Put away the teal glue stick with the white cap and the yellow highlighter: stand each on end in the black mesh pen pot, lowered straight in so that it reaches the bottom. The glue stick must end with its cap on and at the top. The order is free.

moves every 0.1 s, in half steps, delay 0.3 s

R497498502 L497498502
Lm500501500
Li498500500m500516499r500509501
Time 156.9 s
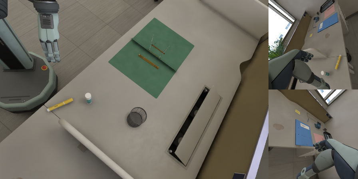C564 R348627259501600500513500401080t513490603i518589604m503590605r489590602e298585334 L451625336500600500486500599081t513510603i518411604m503411605r489410602e390570371

Li497500500m500537488r500536496
Li496500500m501547468r502554473
Li497500500m502536463r502545457
Lm502517472r502522461
Li499500500
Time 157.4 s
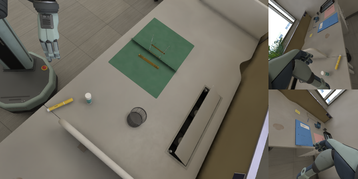C564 R348627259501600500513500401080t513490603i518589604m503590605r489590602e298585334 L451625336500600500486500599074t513510603i516411604m503437600r489433602e389570371

Lm500502494
Li500501500m500500496r500499496
L503508498500502493500t500497501i500504501
L512524489502506484500t500493501i500507501e493504486
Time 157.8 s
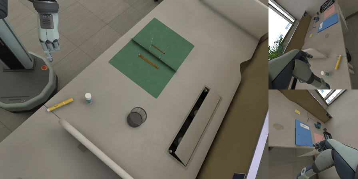C564 R348627259501600500513500401080t513490603i518589604m503590605r489590602e298585334 L451625336500600500486500599061t513511603i513411604m505464565r491467559e389570371

L521542481503510472500t500490501i500509501e487508470
L529558476503512462500t500489500i500510500
L535570470502516456500t500489500i500510500
L540578466501518451500t500489500i500511500
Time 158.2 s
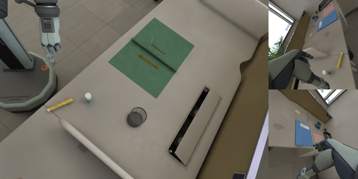C564 R348627259501600500513500401080t513490603i518589604m503590605r489590602e298585334 L454629334508600501489500599053t513506604i513417605m505463563r491466556e389570369

L542580470499516448500t500494500i500506500
L541584471497516449500t500495500i500505500
L541586471496518450500t500497500i500504500
L542584472496518450500t500497500e552556444
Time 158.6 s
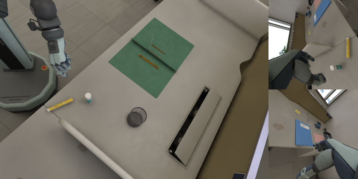C564 R348627259501600500513500401080t513490603i518589604m503590605r489590602e298585334 L463645327541591500501500600034t513493605i513430605m505463563r491466556e387575357

L538578475494514456500t499500500i500501500
L531568477492512462500t500492499i500509499m500500499r500500498
L523552484493510471500t500499500i499500500m500501500r500500499
L518540491494508477500t501496500i500503500
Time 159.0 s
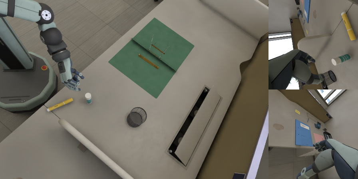C564 R348627259501600500513500401080t513490603i518589604m503590605r489590602e298585334 L474663320571570490514499599028t513489604i513434605m505463563r491466556e395585344

L508522494497504485500t500502500i500496500
R497500502 L502508499t500501500
L497498499m500499500
hold
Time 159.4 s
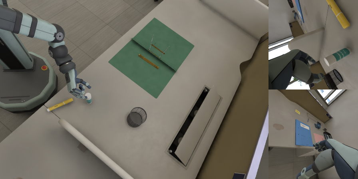C564 R348627259501600500513500401080t513490603i518589604m503590605r489590602e298585334 L480675316583553482521500598023t513486604i513437605m505464563r491466555e408597339

hold
hold
hold
L497496502
hold
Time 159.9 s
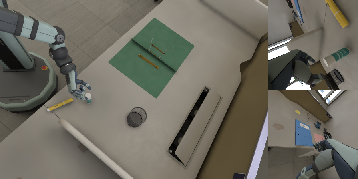C564 R348627259501600500513500401080t513490603i518589604m503590605r489590602e298585334 L480675316583553482521500598025t513487604i513435605m505463563r491466555e408597339

hold
L498500504
L498518504
L498536504500502500500
L498540504
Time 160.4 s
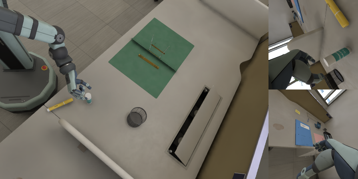C564 R348627259501600500513500401080t513490603i518589604m503590605r489590602e298585334 L479674316583553482521500598025t513487604i513435605m505463563r491466555e408597339

L497532502
L497516502
hold
hold
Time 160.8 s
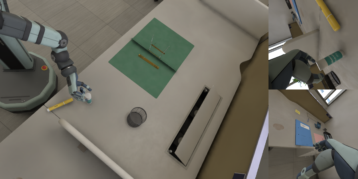C564 R348627259501600500513500401080t513490603i518589604m503590605r489590602e298585334 L479682316583553482522500598025t513487604i513435605m505463563r491466555e412601338

hold
Lt500498500i500501500
Lt500495500i500504500
hold
Lt500495500i500504500
Lt500496500i500504500
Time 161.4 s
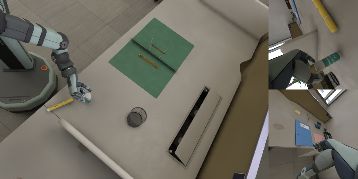C564 R348627259501600500513500401080t513490603i518589604m503590605r489590602e298585334 L479683316583553482522500598025t513487604i513435605m505463563r491466555e413602338

Lt500496500
Lt500497500i500504500
Lt500496500
Lt500499500i500504500
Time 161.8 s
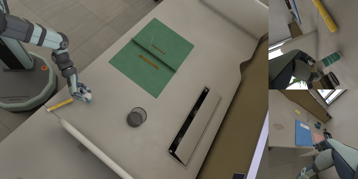C564 R348627259501600500513500401080t513490603i518589604m503590605r489590602e298585334 L479683316583553482522500598017t513481604i513439605m505463563r491466555e413602338

Lt500496499m500500499
Lt501491498i501508498m500500497r500500498
Lt501486496i502512496
L497496502m500500497r500500498
L499478503t501486496i502513496m500500497r500500498
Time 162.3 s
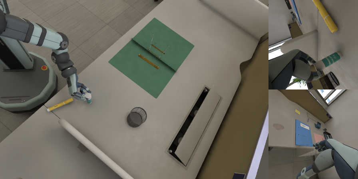C564 R348627259501600500513500401080t513490603i518589604m503590605r489590602e298585334 L479683316583553482522500598014t513479604i513442605m505463562r491466555e413602338

L503458501i501513497r500500498
L516440494500498500500m500500497r500500498
L531428489500494500500r500500498
L547422483500492500500
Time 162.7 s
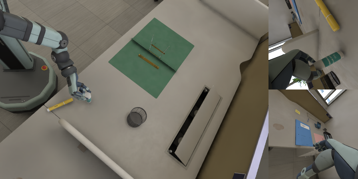C564 R348627259501600500513500401080t513490603i518589604m503590605r489590602e298585334 L480680316583553482522500598011t513477604i514443605m505463558r491466552e412601338

L558424478500490500500m500500498r500499498
L570430475499488498500
L577440471499486498500
L584456468498486501500m500499498r500499498
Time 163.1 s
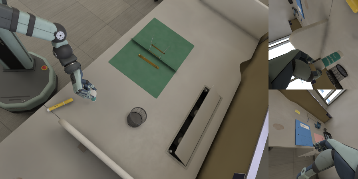C564 R348627259501600500513500401080t513490603i518589604m503590605r489590602e298585334 L490663312584553486516500599011t513477604i513443605m505463556r491466550e405593340

L588474466498484501500
L590488466500484500500
L592496465499484498500
L590502466499486498500
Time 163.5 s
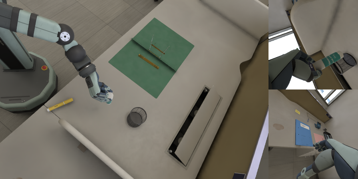C564 R348627259501600500513500401080t513490603i518589604m503590605r489590602e298585334 L506654307584554494507500600012t513477604i513443605m505462554r491464548e408595340

L584502468500486500500
L575502472500488500500
L561500476499490498500
L548500482499492498500
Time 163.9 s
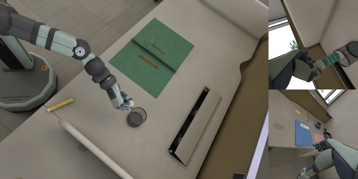C564 R348627259501600500513500401080t513490603i518589604m503590605r489590602e298585334 L527653299584553504495500600012t513477604i513443605m505462553r491464547e421604341

L534498489500494500500
L517496496
hold
hold
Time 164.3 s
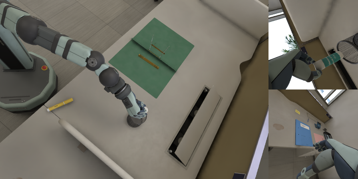C564 R348627259501600500513500401080t513490603i518589604m503590605r489590602e298585334 L540654294584554511487500599012t513477604i513443605m505462553r491464547e435619347

hold
hold
L495498503499500498500
L497506509
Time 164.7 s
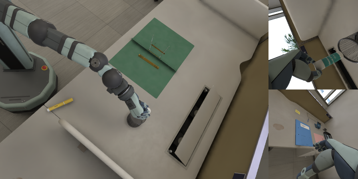C564 R348627259501600500513500401080t513490603i518589604m503590605r489590602e297585334 L542654294584554511486500599012t513477604i513443605m505462553r491464547e440626351

L498516518496500501500
L498532518
L498548511498500501500
L498558504
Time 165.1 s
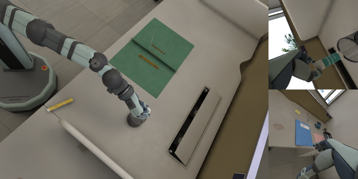C564 R348627259501600500513500401080t513490603i518589604m503590605r489590602e298585334 L542656295584554510486502599012t513477604i513443605m505462553r491464547e439624349

L498564504
L496560505
L495556503t500488497i502514496
L495548503
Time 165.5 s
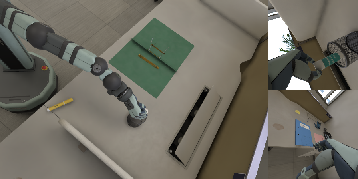C564 R348627259501600500513500401080t513490603i518589604m503590605r489590602e298585334 L542666296583554510487502599012t513477604i513443605m505462553r491464547e439627348

L495538503
L495528503
L495518503
L495508503
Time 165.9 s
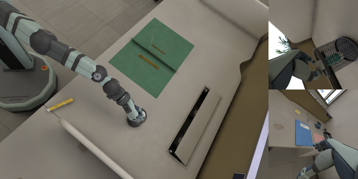C564 R348627259501600500513500401080t513490603i518589604m503590605r489590602e298585334 L542678296583554510486502599012t512477604i513443605m505462553r491464547e439634347

hold
hold
hold
L497500502t501493499i501507499
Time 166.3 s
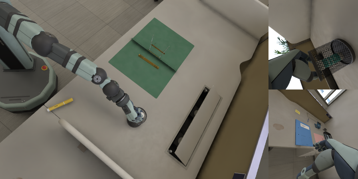C564 R348627259501600500513500401080t513490603i518589604m503590605r489590602e298585334 L542682296584554510487503599012t511477604i513444605m505462553r491464547e439638348

Lt501500500i500501500
Lt500501500i500499500
hold
Lt501500500i500499500
Lt500501500i500499500
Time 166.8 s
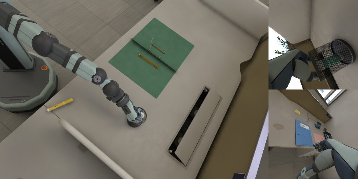C564 R348627259501600500513500401080t513490603i518589604m503590605r489590602e298585334 L542682296584554510487503599013t511478604i513443605m505462553r491464547e440638348

Lt501503500i501497500
Li500498500
hold
Lt500502500
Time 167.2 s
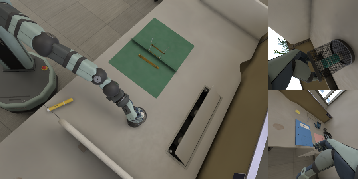C564 R348627259501600500513500401080t513490603i518589604m503590605r489590602e298585334 L543683296583554510487502599016t511480604i513441605m505462553r491464547e440638348

L495486503t500502500
L495468503
L483452504499500506500m500500501r500501501
L464444507497496514500m500501504r500501504
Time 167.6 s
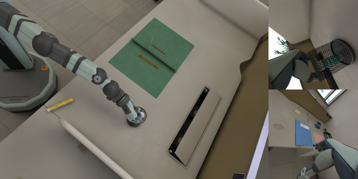C564 R348627259501600500513500401080t513490603i518589604m503590605r489590602e298585334 L542682296583554510487502599018t512481604i513440605m505462553r491464547e440638348

L441452513497492524500t501500500m500500505r500502505
L418474521494490535500i500499500m500500505r500501505
L406494524494490542500m500500505r500501504
L404502525493488543500m500501504r500500503
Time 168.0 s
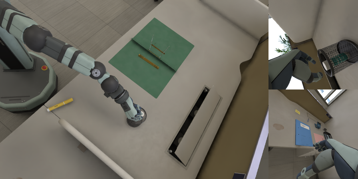C564 R348627259501600500513500401080t513490603i518589604m503590605r489590602e298585334 L536672297577563511483503599019t512483604i513439605m505463556r491465550e434623344

L404502525491486544500m500501503
L404502525489488545500e472448512
L404502525488488544500m500500501r500500501e478454517
L406502524488488544500e482456524
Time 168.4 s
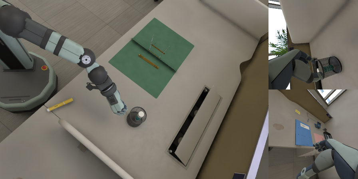C564 R348627259501600500513500401080t513490603i518589604m503590605r489590602e298585334 L515673302552584512474502596019t512483604i513438605m505463561r491466555e425605344

L406508524487488545500
L407514526487488542500
L411524525485488539500
L413532524484488537500
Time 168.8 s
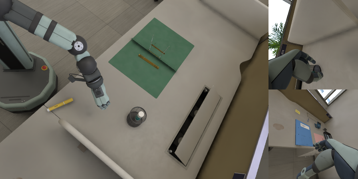C564 R348627259501600500513500401080t513490603i518589604m503590605r489590602e298585334 L496674307525597508466501594019t513482604i513438605m506463562r491466555e421597348

L417540524484488537500
L423546522486490533500
L433548518486492529500
L445544518488492525500
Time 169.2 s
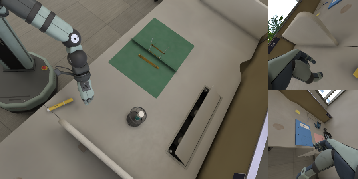C564 R348627259501600500513500401080t513490603i518589604m503590605r489590602e298585334 L475681311495600497457501590019t513482604i513438605m506463562r491466556e419590354

L455534515491494518500
L464524512493496514500
L476514507497498509500
L491506504498498504500
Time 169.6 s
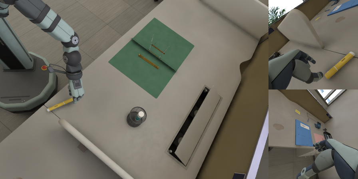C564 R348627259501600500513500401080t513490603i518589604m503590605r489590602e298585334 L461691315475596486451500587019t512482604i513438605m506463562r491466556e425591359

L497500502
hold
hold
L499510503
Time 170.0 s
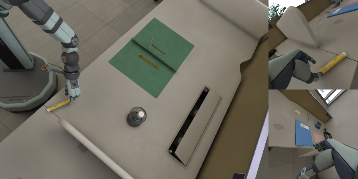C564 R348627259501600500513500401080t513490603i518589604m503590605r489590602e298585334 L457694316470594482449500586019t513482604i513438605m506463562r491466556e427593360

L501524502
L501532502502500499500
L500534500
L498528501
L499520503499500498500
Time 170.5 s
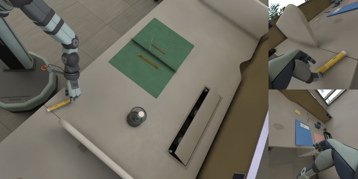C564 R348627259501600500513500401080t513490603i518589604m503590605r489590602e298585334 L457697316470594482449500586019t513482604i513438605m506463562r491466556e429595360

hold
hold
L497502502
hold
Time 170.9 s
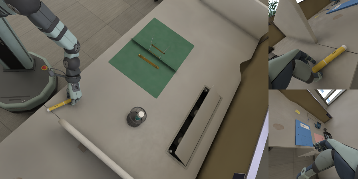C564 R348627259501600500513500401080t513490603i518589604m503590605r489590602e298585334 L458703316471594483449500586019t513483604i513439605m506463562r491466556e432600358

Lt499499500i500502500
Lt500496500i500505500
hold
L498502501i500505500
Lt499496500i500506500
hold
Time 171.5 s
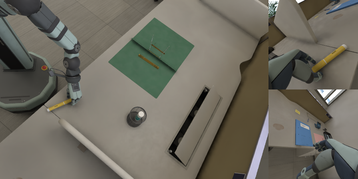C564 R348627259501600500513500401080t513490603i518589604m503590605r489590602e298585334 L458703316471594483449500586018t513482604i513439605m506463562r491466556e432600358

Lt499497500i500506499
Lt500496500i501507499
hold
Li500504500
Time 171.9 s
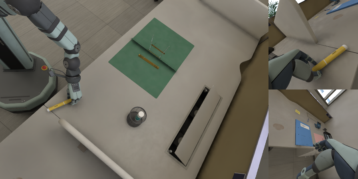C564 R348627259501600500513500401080t513490603i518589604m503590605r489590602e298585334 L458703315471594482449501586012t513478604i513443606m506463562r491466556e432600358

Li500502499
Lt500491497i501508497m500500498r500500498
Lt501485495i503514494m500500497
Lt501484495r500500497
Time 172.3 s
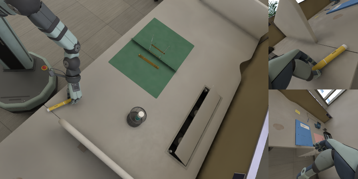C564 R348627259501600500513500401080t513490603i518589604m503590605r489590602e298585334 L458703316471594483449500586007t513476604i513449605m506463562r491466556e432600358

L498498501i502514495m500500497
L498480501m500500497r500500498
L502454499502500496500t500487496i501512496r500500498
L511428495507500486500t500493498i501507498m500500497r500500498
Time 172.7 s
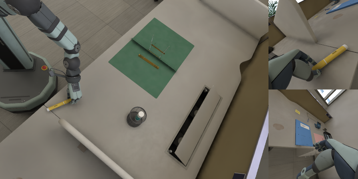C564 R348627259501600500513500401080t513490603i518589604m503590605r489590602e298585334 L458703316471594483449500586005t514474604i514450604m506463560r491466553e432600358

L522412493514500474500t501494498i501505498r500500498
L531404489520502465500m500500498r500499498
L539404486522502461500m500500498r500499498
L542404484524500460500m500499498r500499498
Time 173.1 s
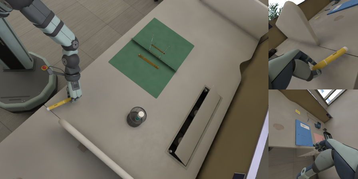C564 R348627259500600500513500401080t513490603i518589604m503590605r489590602e298585334 L459695315475596485449500586005t513474604i513450605m506463556r491466551e426593358

L542404484526500459500
L546406482524502457500
L550414481523502456500
L565428478525502455500
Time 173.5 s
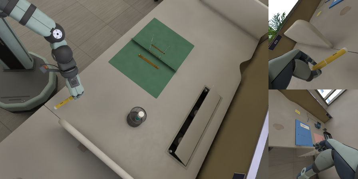C564 R348627259501600500513500401080t513490603i518589604m503590605r489590602e298585334 L469674313503600502450500586006t513474604i513449605m506463554r491465549e406583353

L577446475526502456500i501507498r500499499
L588468473523502458500t500492498i501509498
L595486473521502460500t501490498i502510497
L599494472521502460500t501488497i502512496
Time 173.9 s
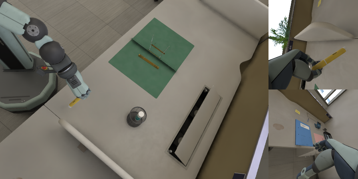C564 R348627259501600500513500401080t513490603i518589604m503590605r489590602e298585334 L482655309535591520451500587006t513474604i513449605m506462553r491465548e394584345

L598496471521502460500t501486496i502513495
L595498473519502461500t501485495i502515494
L593500477518502462500
L583498481517502467500t502484495i503516494
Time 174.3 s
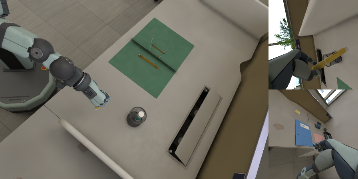C564 R348627259501600500513500401080t513490603i518589604m503590605r489590602e298585334 L507650302564568536452499588006t513474604i514450605m506462553r491464547e403601333

L571498484513502472500
L553498486509502477500
L538496492508500483500
L518496495t501487496i501513495
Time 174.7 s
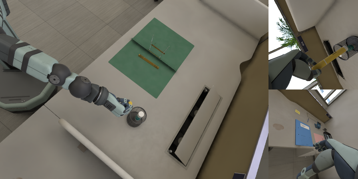C564 R348627259501600500513500401080t513490603i518589604m503590605r489590602e298585334 L525649297578547542453499588005t513474604i513450605m506462553r491464547e413614330

Lt501492498i500508497m500500499
Lt501494498i500507498
L495496503m499500500
L498500504m500500501
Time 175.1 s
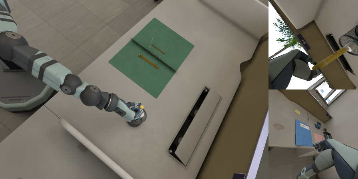C564 R348627259501600500513500401080t513490603i518589604m503590605r489590602e298585334 L534649294583535545453499588005t513474604i514450605m506462553r491464547e422625332

L498512501497500502500
L498526501493500504500
L498540501
L497552502498500501500
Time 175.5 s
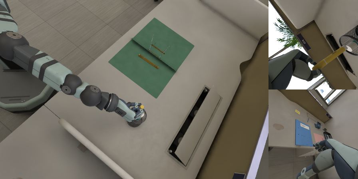C564 R348627259501600500513500401080t513490603i518589604m503590605r489590602e298585334 L534649294583535544453500588006t514475604i513450605m505462553r491464547e422625333

L497560502
L498562504
L498556504
L497550502
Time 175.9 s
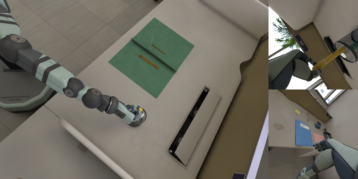C564 R348627259501600500513500401080t513490603i518589604m503590605r489590602e298585334 L534658294582538543453501588006t514475604i513450605m506462553r491464547e423629332

L497542502
L495534503
L495522503
L497512502
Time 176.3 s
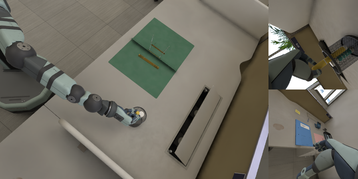C564 R348627259501600500513500401080t513490603i518589604m503590605r489590602e298585334 L535671294582538543453501588006t514475604i513450605m506462553r491464547e424637332

L498504504
hold
Lt501491498i502509497
Lt501490497i502511496
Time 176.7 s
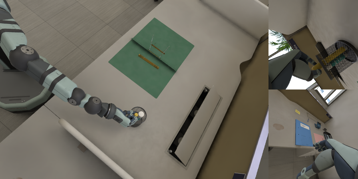C564 R348627259501600500513500401080t513490603i518589604m503590605r489590602e298585334 L535677293582538543453501588006t513475604i513449605m506462553r491464547e424641332

Lt501492498i502509497
L497498502501500502500t500497499i500503499
Lt500501500i499499500
hold
Lt500501500i500499500
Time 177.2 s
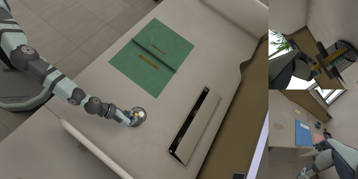C564 R348627259501600500513500401080t513490603i518589604m503590605r489590602e298585334 L535677294582538543453501588006t513474604i513450605m506462553r491464547e425641333

L496496505t501501500i500499500
L495494503t501503500i500497500
L497484502t500507500i500492500m500501502r500501502
L498472504t500510500i500489500m500501504r500502505
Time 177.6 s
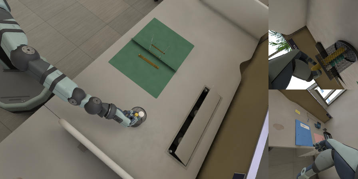C564 R348627259501600500513500401080t513490603i518589604m503590605r489590602e298585334 L535677294582538543453501588009t513476604i513448605m506462553r491464547e425641333

L499454506t500512500i500488500m500500505r500502506
L502438511t500510500i500490500m500500505r500501505
L515434533m499500505r500500504
L529442555t500502500
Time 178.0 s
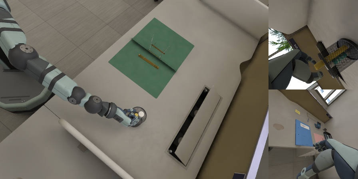C564 R348627259501600500513500401080t513490603i518589604m503590605r489590602e298585334 L535673294582538543453500588020t513483604i513439605m506463556r491466550e424639332

L535454560
L532466556i500499500m500500501
L522476543
L514480532
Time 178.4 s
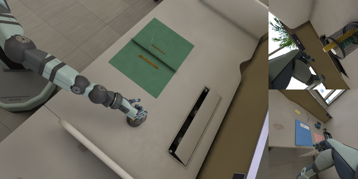C564 R348627259501600500513500401080t513490603i518589604m503590605r489590602e298585334 L540661302582538543453501588031t513491604i513431605m505463561r491466555e425630334

L508486519
hold
hold
hold
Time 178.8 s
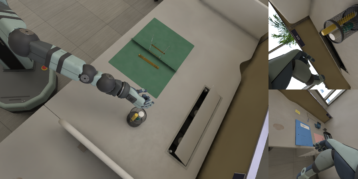C564 R348627259501600500513500401080t513490603i518589604m503590605r489590602e298585334 L545656310582538543453500588031t513491604i513431605m505463562r491466555e429626338

hold
hold
L494498502
hold
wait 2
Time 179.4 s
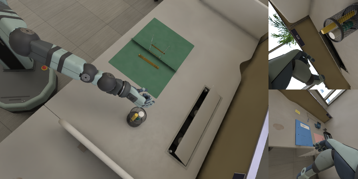C564 R348627259501600500513500401080t513490603i518589604m503590605r489590602e298585334 L545656310582538543453500588031t513491604i513431605m505463562r491466555e429625338

hold
hold
hold
hold
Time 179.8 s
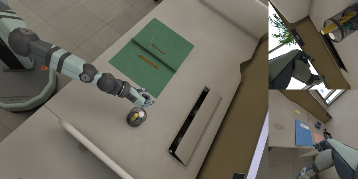C564 R348627259501600500513500401080t513490603i518589604m503590605r489590602e298585334 L545656310582538543453500588031t513491604i513431605m505463562r491466555e429625338

hold
hold
hold
hold
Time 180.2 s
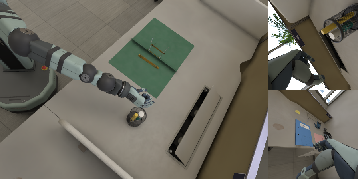C564 R348627259501600500513500401080t513490603i518589604m503590605r489590602e298585334 L545656310582538543453500588031t513491604i513431605m505463562r491466555e429625338

done
